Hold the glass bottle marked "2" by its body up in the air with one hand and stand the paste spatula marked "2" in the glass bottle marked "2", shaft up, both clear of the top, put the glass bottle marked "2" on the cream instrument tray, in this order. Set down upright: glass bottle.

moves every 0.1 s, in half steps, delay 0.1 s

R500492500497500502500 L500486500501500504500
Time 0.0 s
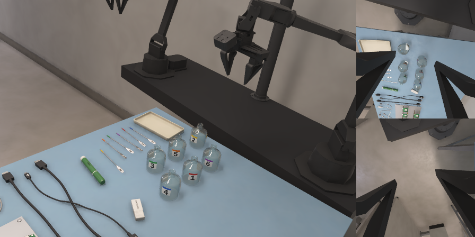C530 R442576590501600501566500425066 L554586466502600500566498425066

R509496491493494505500 L493490497
R522504479486486508500 L479492495500500507493
R542516456476474512500 L460498492500502510500
R561528430465460517500 L438502488500502514486
R571536413457452518500 L421506482498504518500
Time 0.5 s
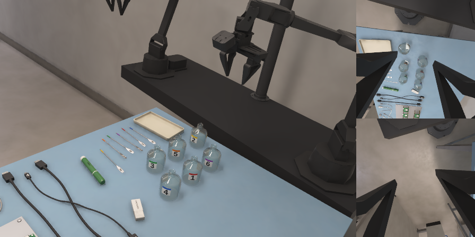C530 R445578587498600494571497430066 L551587466501600499565499424052

R574542404451446517500 L409510479498504521493
R576544403449446514500 L402510476498504521500
R578542399448446513500 L398510474498504521493
R578544396450446509500 L397510472496504522500
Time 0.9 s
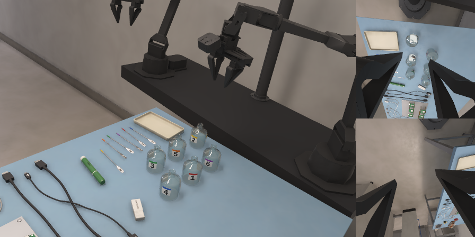C530 R455584574495596473587490451066 L540591464494600499564503423045

R578546391453448506500 L398512469497504524492
R580548392455450502500 L399514468497506524500
R586548393454452501500 L401514464495506523493
R589548393453454499500 L402514462495506523500
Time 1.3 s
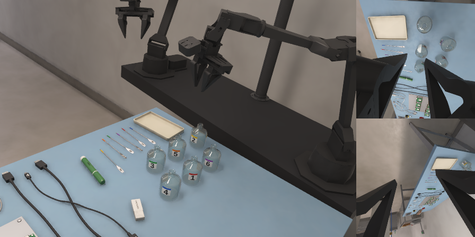C530 R467592558503586449597485481066 L524595460485599497561507421030

R591546394453456499500 L401514460495506523497
R590544395456460497500 L401516457495506523500
R589544393460466496500 L404518455493504525500
R585538391463472497500 L406520454492504523500
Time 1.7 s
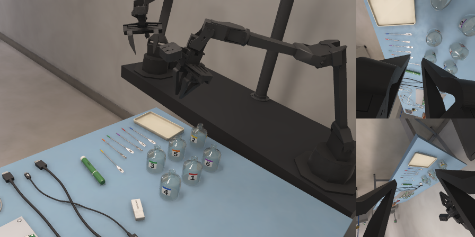C530 R482602539521570432598485515066 L508602454475597495556510418020

R580528387463476497500 L409522454492506523500
R577528387469478498500 L412526455492506523500
R578530389473482497500 L414526451490506524500
R581530386476484497500 L415528450490506524500
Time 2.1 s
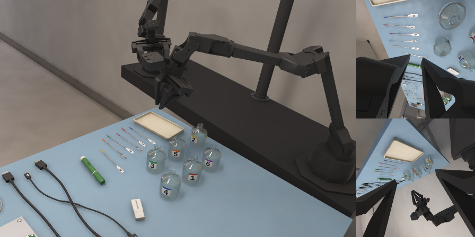C530 R494608525532559426594489532066 L496608449468594493553511416020

R588532386479486498500 L417528448490506524500
R590536385482486498500 L423532449490506524500
R587536384484488499500 L427532449489506522500
R587536384486488500500 L430534449489506522500
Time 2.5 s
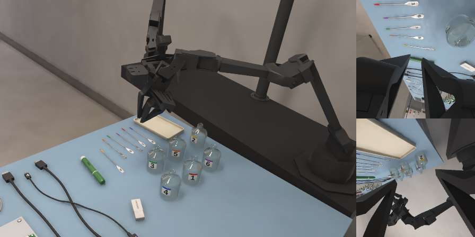C530 R508618506540551424590494543066 L483619441458590489548512413020

R588532386487488502500 L434536448489506522500
R585530391490488503500 L441536451489504520500
R578526399491488504500 L449532455489504520500
R562518415 L458520461
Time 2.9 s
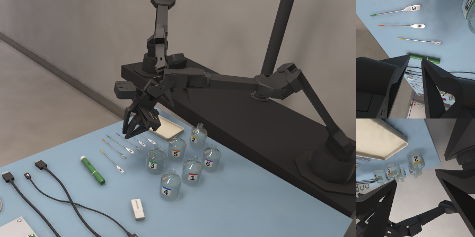C530 R519626492543549424588497548066 L475628436452587486545511411020

R549508431492494503500 L465510468493502515500
R534496451493496500500 L474496474495502513500
hold
hold
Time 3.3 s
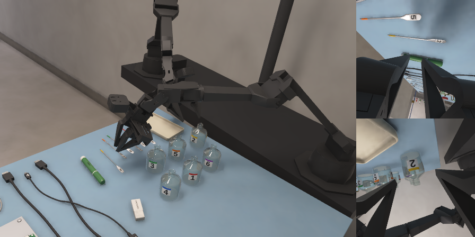C530 R528632481545549425586500552066 L470636431448584484543510410020

hold
L493478493496500505480
L491490494491500504500
L489504495483502504500
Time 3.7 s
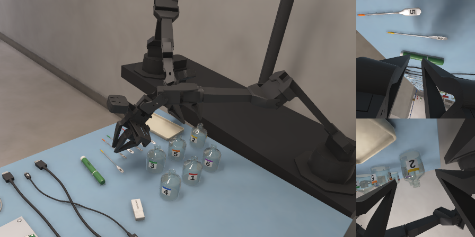C530 R528632480545549425586500552066 L470636430447583484543510410002

L484514494477502506500
L482520495473504504500
L483530497475504503500
L488530496481502504500
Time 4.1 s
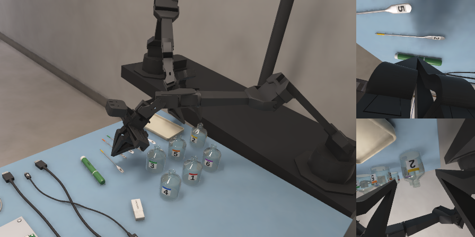C530 R528632480545549425586500552066 L469640428447581476542501409000

L490520497
L494512499493500505500
L495490503
L499462508
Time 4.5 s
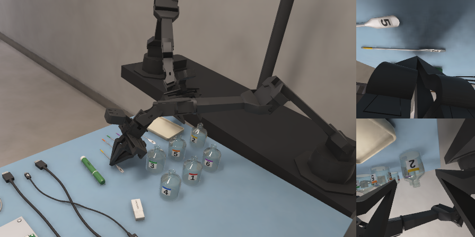C530 R528632480545549425586500552066 L468647427447579470542493409000

L502450516500500503500
L507442524502500499500
L513440532504502495500
L515442538507504493500
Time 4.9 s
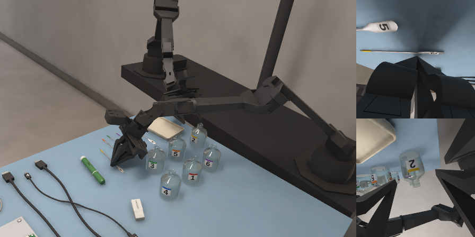C530 R528632480545548425586500552066 L469647427449580469542492410000

L512452541506506491500
L509464540507508493500
L505470538507508493500
L503474535507508495500
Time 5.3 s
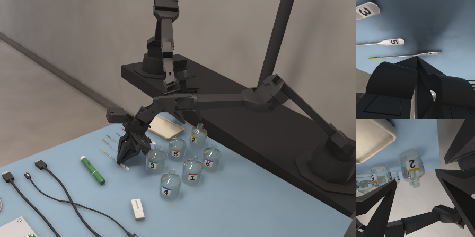C530 R528632480545548425586500552066 L473647431457586473540491409000

L496462530
L492448520503506505500
L488424511501504509500
L487406506498504511500
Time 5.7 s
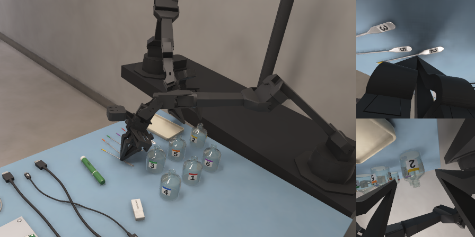C530 R528632480545548425586500552066 L474647435460589476538492408000

L486398500496512512500
L484402499493524515500
L480406502491534519500
L478416503491540521500
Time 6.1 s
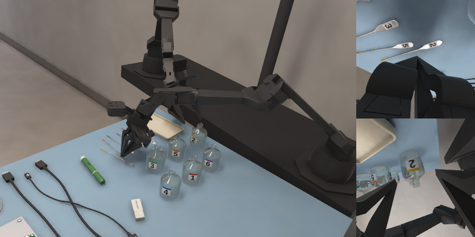C530 R528632480545548425586500552066 L474643435460589478532491406000

L478430503489542520500
L476434505489542520500
L475432506491542521500
L473428507491542521500
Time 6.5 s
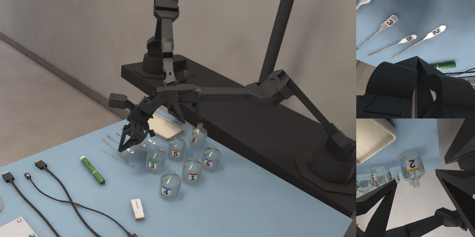C530 R528632480545548425586500552066 L471640438450585485506486401000

L475436506492542520500
L476442505492542520500
L473442504492542520500
L472442505491542521533
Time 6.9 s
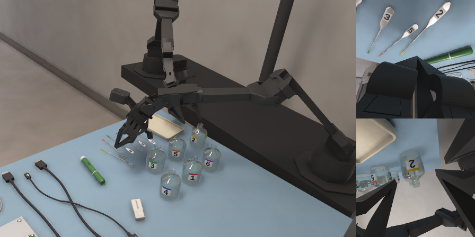C530 R528632480545548425586500552066 L469640440443582494482481403000

L473442507492540520500
L475444506493536517500
L478448503494530516500
R507476493 L483458500496522512500
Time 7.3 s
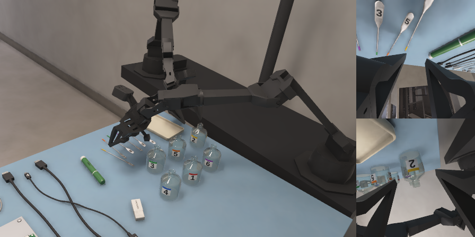C530 R528632480545548425586500552066 L466636442439579504462475411033

R502484496496498498500 L487466499
R497492500497498500500 L488466496500506510500
R496494501 L489466495
hold
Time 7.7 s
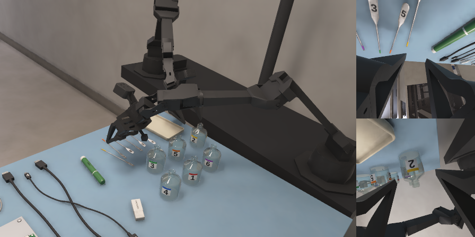C530 R528632480546548426585500553066 L465636443438578508455473415033

hold
hold
R501480484496502498500 L489480505499504506493
R508476470494502499500 L486496515500508503483
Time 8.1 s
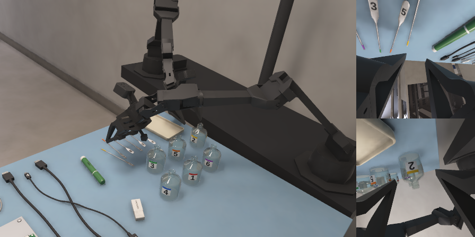C530 R528633481546549426585500553066 L465636443437578509455473415032

R516476447493502497500 L485522518502510499500
R525480428492502499500 L485538518502510496500
R536490423 L488516511501508502500
R542498428 L487480502500504507500
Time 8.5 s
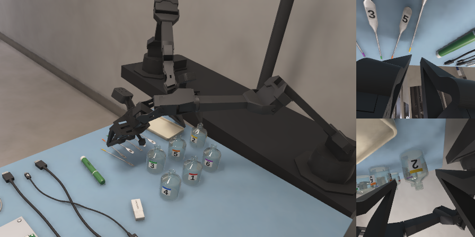C530 R529634474545548425586499551066 L464644444441580512451476416016

R541498440 L489466498500502510500
R535494453 L492476496
R524486468 L494480495
R517478478 L494480495
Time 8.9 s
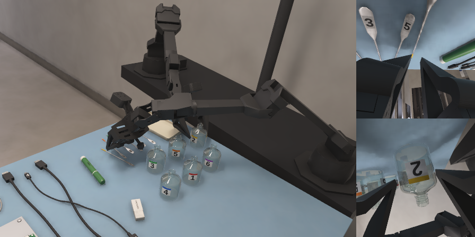C530 R534638466545548425586500551066 L463645445441579513450475417016

hold
hold
hold
R509468491493500497460
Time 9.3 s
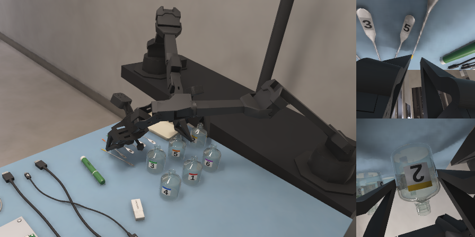C530 R534639465545548425586500551066 L463645445440579513450475417016

R509470491493500497460
R509470491493500497460
R509470491494500499490
R507470493494498499490
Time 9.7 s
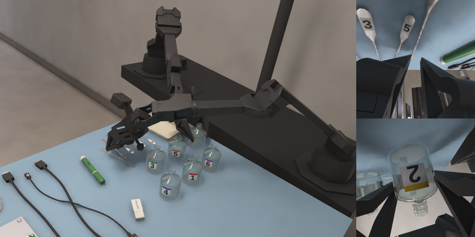C530 R535639465545548425586500551053 L463645445440579513450475417016

R507470493494498499490
hold
R507470493493500497500
hold
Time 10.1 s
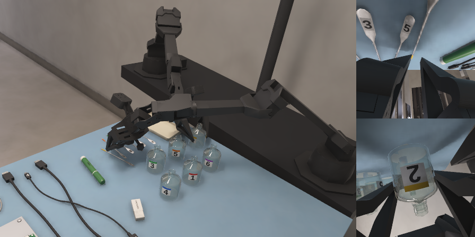C530 R535639465545548425586501552053 L463645445440579513450475417016

R507470493
hold
hold
L494466495500500507500
L493462493500500510500
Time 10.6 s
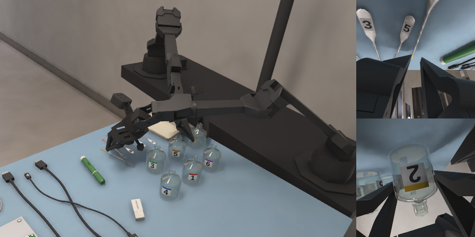C530 R535638465545548424586500551053 L463645445440579513450475417016

L493460493
L494460492
L494460492
L494462492
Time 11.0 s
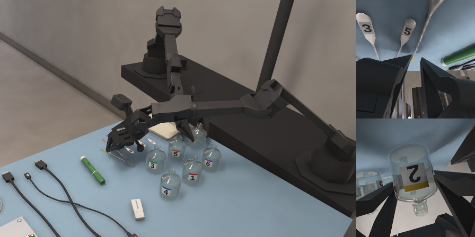C530 R535638465545548424586500551053 L464647445440579513449475417016

L493458490
hold
hold
R507456493 L489476491
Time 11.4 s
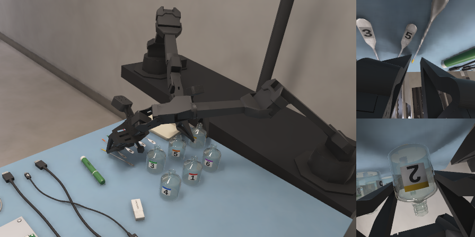C530 R535638465545548424586500551053 L464647445440579513449475417016

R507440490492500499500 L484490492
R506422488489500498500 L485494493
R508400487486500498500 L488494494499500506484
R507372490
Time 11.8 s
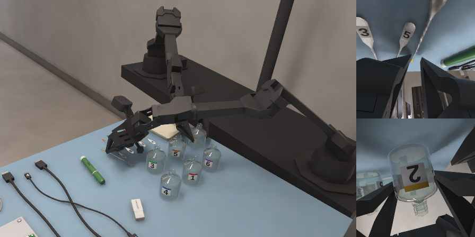C530 R535639465545549425586500551053 L463647445439578513450474417015

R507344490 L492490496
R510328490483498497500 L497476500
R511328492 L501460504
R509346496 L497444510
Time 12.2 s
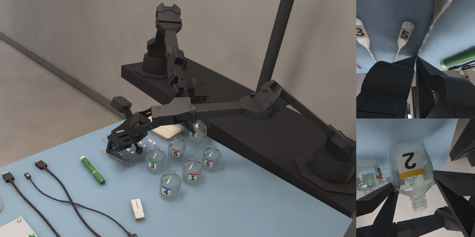C530 R535626464544548424587498550053 L462648445438578513450474417001

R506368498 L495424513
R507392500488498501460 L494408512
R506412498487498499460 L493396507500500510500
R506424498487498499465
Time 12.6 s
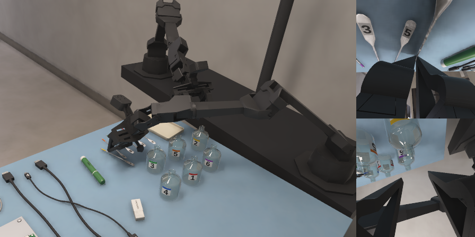C530 R535617464545548424586499550035 L463647445441580513449476417001

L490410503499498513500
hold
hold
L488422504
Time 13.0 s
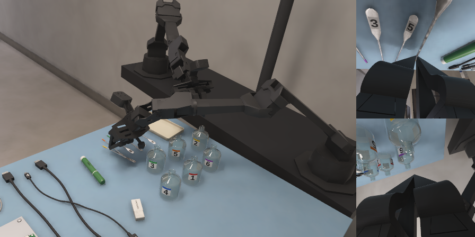C530 R535616464545548424586500551000 L464645445442581512450477417002

hold
R500462497493500497540 L492458499500500507500
R496454501492500499540 L490448503500500510500
R486440508487500499540 L485430506
R471448525486498498532 L483404510500500514500
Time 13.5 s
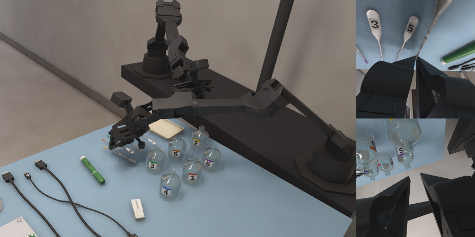C530 R535616464545548425586500551042 L464645445443581512449477417002

R454462550486494498500 L481372511500500517500
R446492555490496497500 L493362510
R451528545495500496500 L503354505
R470540526499502496500 L513354501
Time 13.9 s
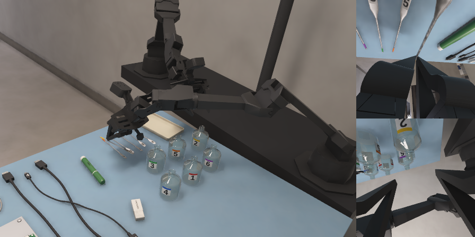C530 R531618470548546425583503555065 L463639445442580513450477417002

R494532512 L520376498
R504518502497500495500 L519402496
R504510499498500497500
hold
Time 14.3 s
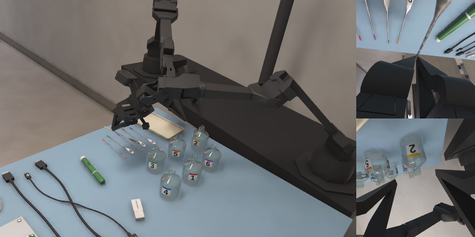C530 R528626474548546425583502555065 L466626446439579513450475417002

hold
R505486497
R513492484 L495424493499498513500
R522500465496500501500
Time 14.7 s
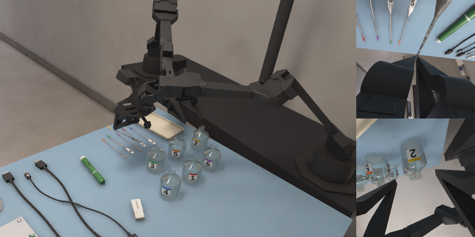C530 R528628474548546425584501555065 L467627446442580513449476417002

R538508443
R554514430
R556514434
R547504442
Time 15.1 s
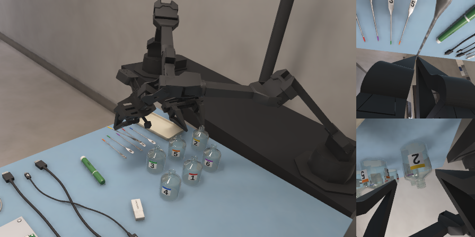C530 R531633468547547425584501554065 L467627446442580513449476417002

R531490461
R516478474
hold
hold
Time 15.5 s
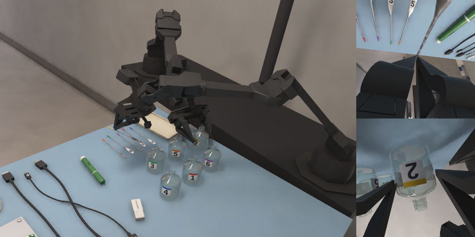C530 R536638462547547426584502555065 L467627446442580513449476417002

hold
R507470493493500497460
R507470493493500497460
R507470493494500499460
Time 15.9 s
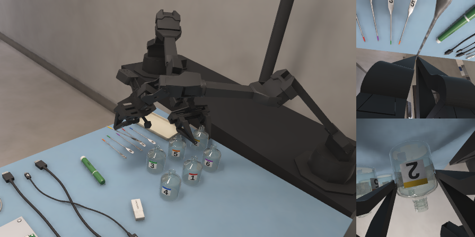C530 R536638461548547426584502555052 L467627446442580513449476417002

R507472493494498499490
R507470493494498499490
R507470493494500499490
R507468493
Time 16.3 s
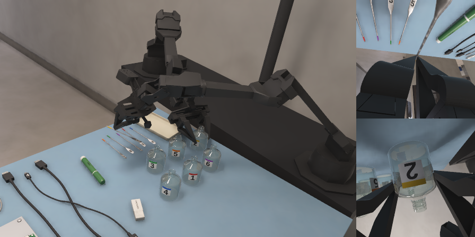C530 R536638461548547426584502555052 L467627446442580513449476417002

R507456493493500497500
R509440491490498497500
R509422491
R509402491488498496500
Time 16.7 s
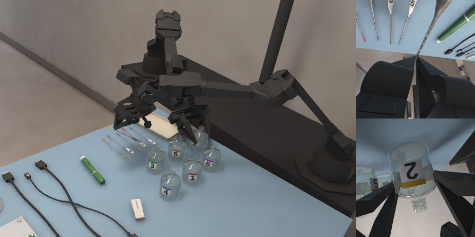C530 R536638461548548426584502555052 L467627446442580513449476417002

R509374491
R509344491
R508328494
R507328495
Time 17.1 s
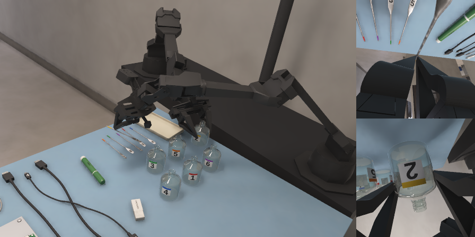C530 R536629461548548426584500555052 L467627446442580513449476417002

R508344497
R508362497
R506384498
hold
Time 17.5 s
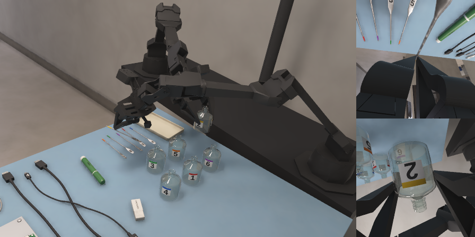C530 R536618461548548426583501555052 L467627446442580513449476417002

hold
hold
R494428502489500498500 L503410510511502522500
R479434508492500499500 L513390525523508533500
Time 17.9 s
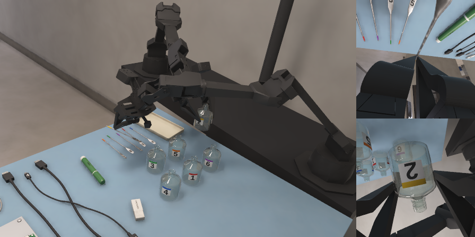C530 R536617462548548426583502555052 L467626446441580513449476417002

R452430522493500500500 L530372545537514542500
R421426534494500502500 L544364555546518548500
R396416547493500500500 L553358561553518551500
R384410558491500501500 L556354566559518552500
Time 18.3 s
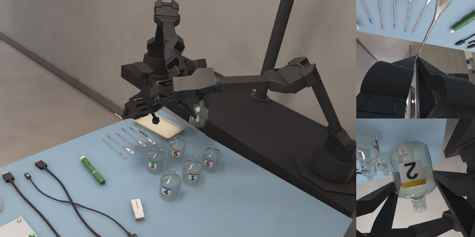C530 R531616465549550428582502557052 L472615454431565532445481419002

R386410568490498500500 L557354570560518551500
R396414578492496499500 L556348573560520551500
R408418582490496497500 L558344572560520551500
R416420582489496498500 L560342571561522552500
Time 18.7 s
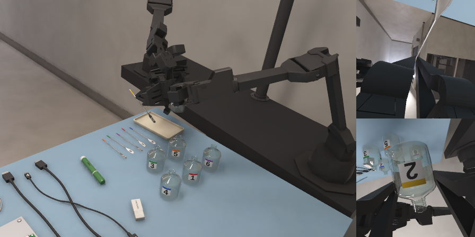C530 R514610476549551429581503559052 L480601466425534556438491422002

R430426574 L561342569560522553500
R445434561489498498500 L562344571560522553500
R466444541 L563352575561524552500
L564360577561524552500
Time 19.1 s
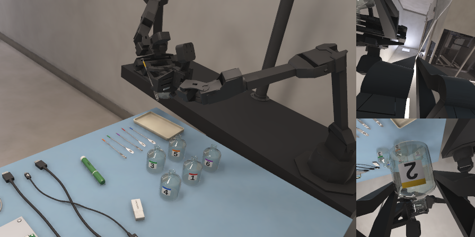C530 R502605487551549429580504560052 L489582477429492570430499429002

L564366573557524550500
L558372564553522548500
L550386553544518542500
L540410540536514533500
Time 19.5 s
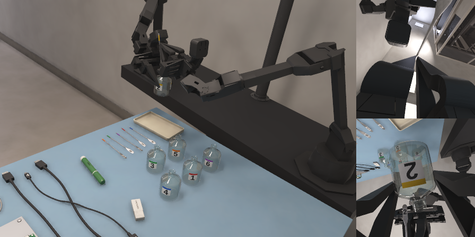C530 R502605488552549430579503561052 L496567486442459571423501437002

L527436525
hold
hold
L508468501503500510500
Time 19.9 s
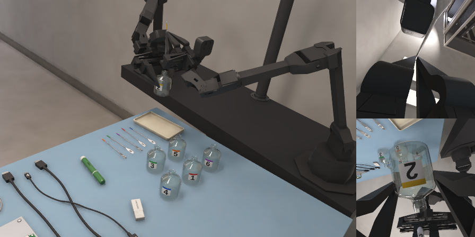C530 R502605488552549430579503561052 L499562490449447568420501440002

L507470503
hold
L507474503
L509488506
L512502511503500508500
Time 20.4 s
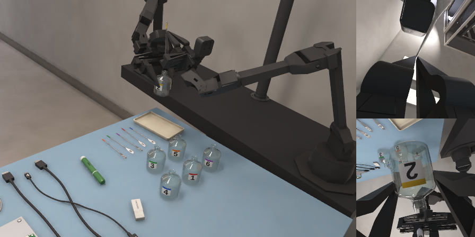C530 R502605488552549430579503561052 L499561490449446567420501440002

L514516517503502508500
L515524524504502509500
L512516521
L510504515
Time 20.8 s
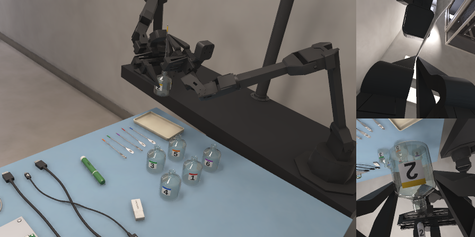C530 R502605488552549430579503561052 L500565492451444567420499440002

hold
hold
L504496502
L504504502
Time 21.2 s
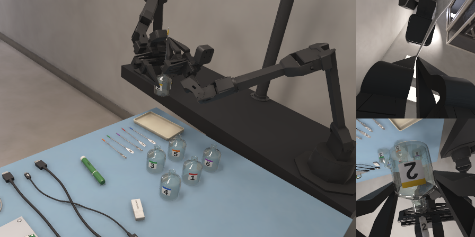C530 R502605488552549430579503561052 L501567493452443567420498441002

L503512498
L503514493502498503500
L503520490
L505526489
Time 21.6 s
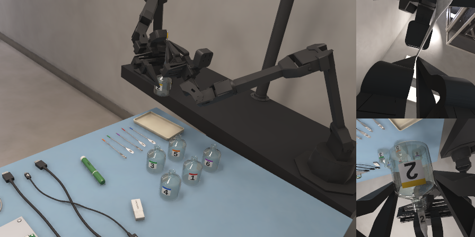C530 R502605488552549430579503561052 L501570493452443567420498441002

L503538493497498500500
L502546496492498496500
L500552497487498492500
L498552497484498492500
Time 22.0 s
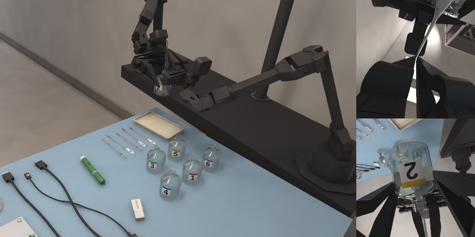C530 R502605488552549430579503561052 L501578493451446568420499440002

L497548495483498490500
L497540492486498490500
L499524491
L500510493494498499500
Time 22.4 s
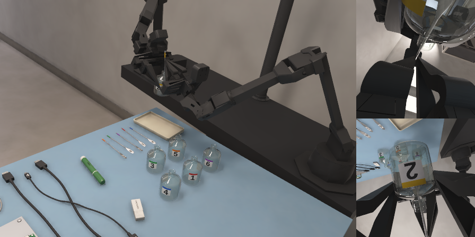C530 R502605488552549430579503561052 L501587493447455572420499441002

hold
hold
L500490493500498503518
hold
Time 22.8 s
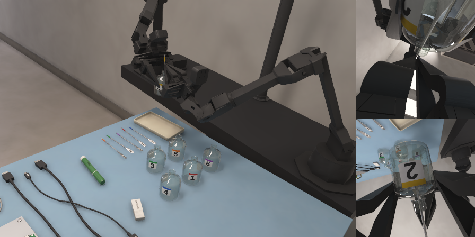C530 R502605488552549430579503561052 L501588493447456573420499441002

hold
hold
L501488492
L508476487500498507500
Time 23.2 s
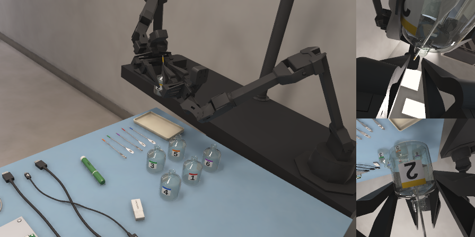C530 R502605488552549430579503561052 L501588493447457573420499441020

L518466480
L532462463500500510500
R496460501 L546456443
R494474499493502500500 L562454422503500510500
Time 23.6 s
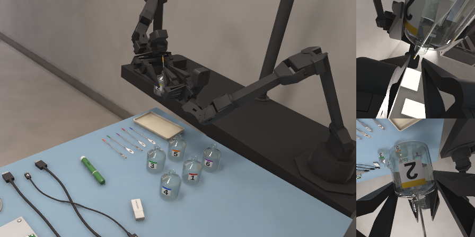C530 R502605488552549430579503561052 L503589491447457573419499441020

R492494496494502499500 L572462405
R490522493 L577466401502500506500
R489552488 L572470408
R488588486 L560470426
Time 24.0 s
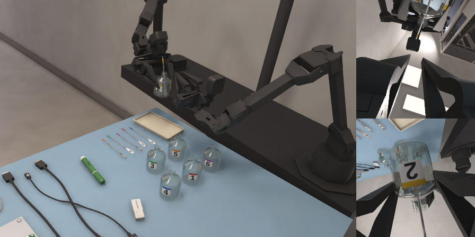C530 R502607488552548429579504561052 L512588478447456573420499441020

R490608485 L550470445
R492610489 L535470470
R494598492
R497572495 L514472495
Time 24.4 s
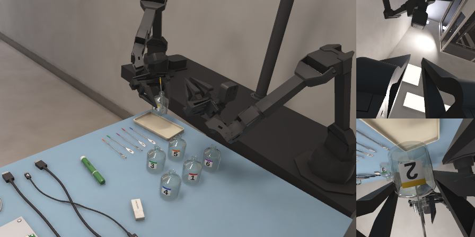C530 R501626486552549430579505561052 L518588469447456572420499441020

R498548497498502497500 L510472497
R499534498
R499524498
R499512498
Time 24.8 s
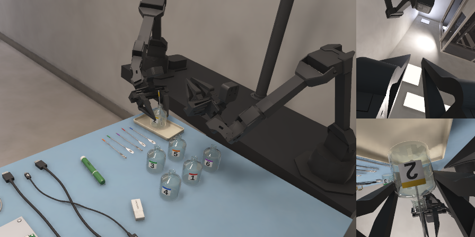C530 R501636486552549430579504561052 L519588469447456573419499441020

R498500497
hold
hold
R495470493494502502513
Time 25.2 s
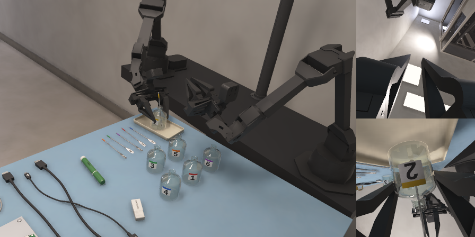C530 R501637486552547429580504561052 L519588469447456573419499441020

R493446490491502501500
R485442503
R479438522493500500500
R459428549494500499500
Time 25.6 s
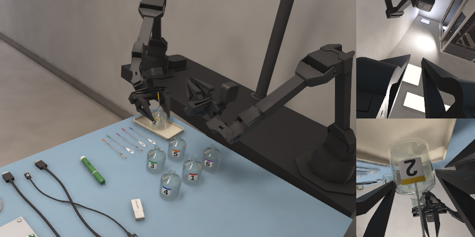C530 R501636486552547429579504561065 L519588469447456573419499441020

R441418569497502500500
R434404573
R438400568
R453410558
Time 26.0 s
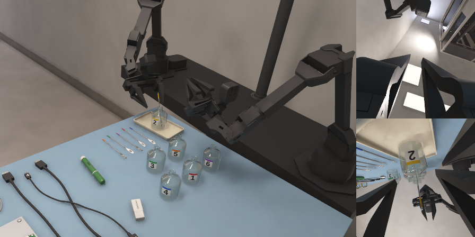C530 R492626498551548429580503560065 L519588469447456573419499441020

R468424545
R481442528
hold
hold
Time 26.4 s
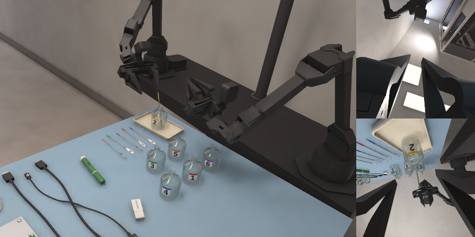C530 R488620503552548429580503560065 L519588469447456573419499441020

hold
hold
hold
hold
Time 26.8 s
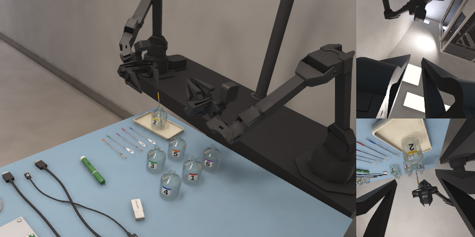C530 R488620504552548429580504561065 L519588469447456573419499441020

hold
hold
hold
hold
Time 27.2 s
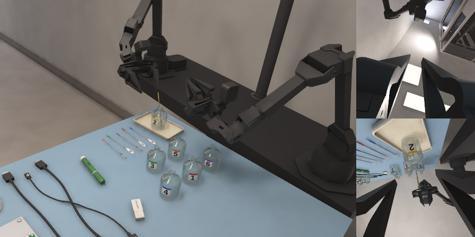C530 R488620504552548429580504561065 L519588469447456573419499441020

done
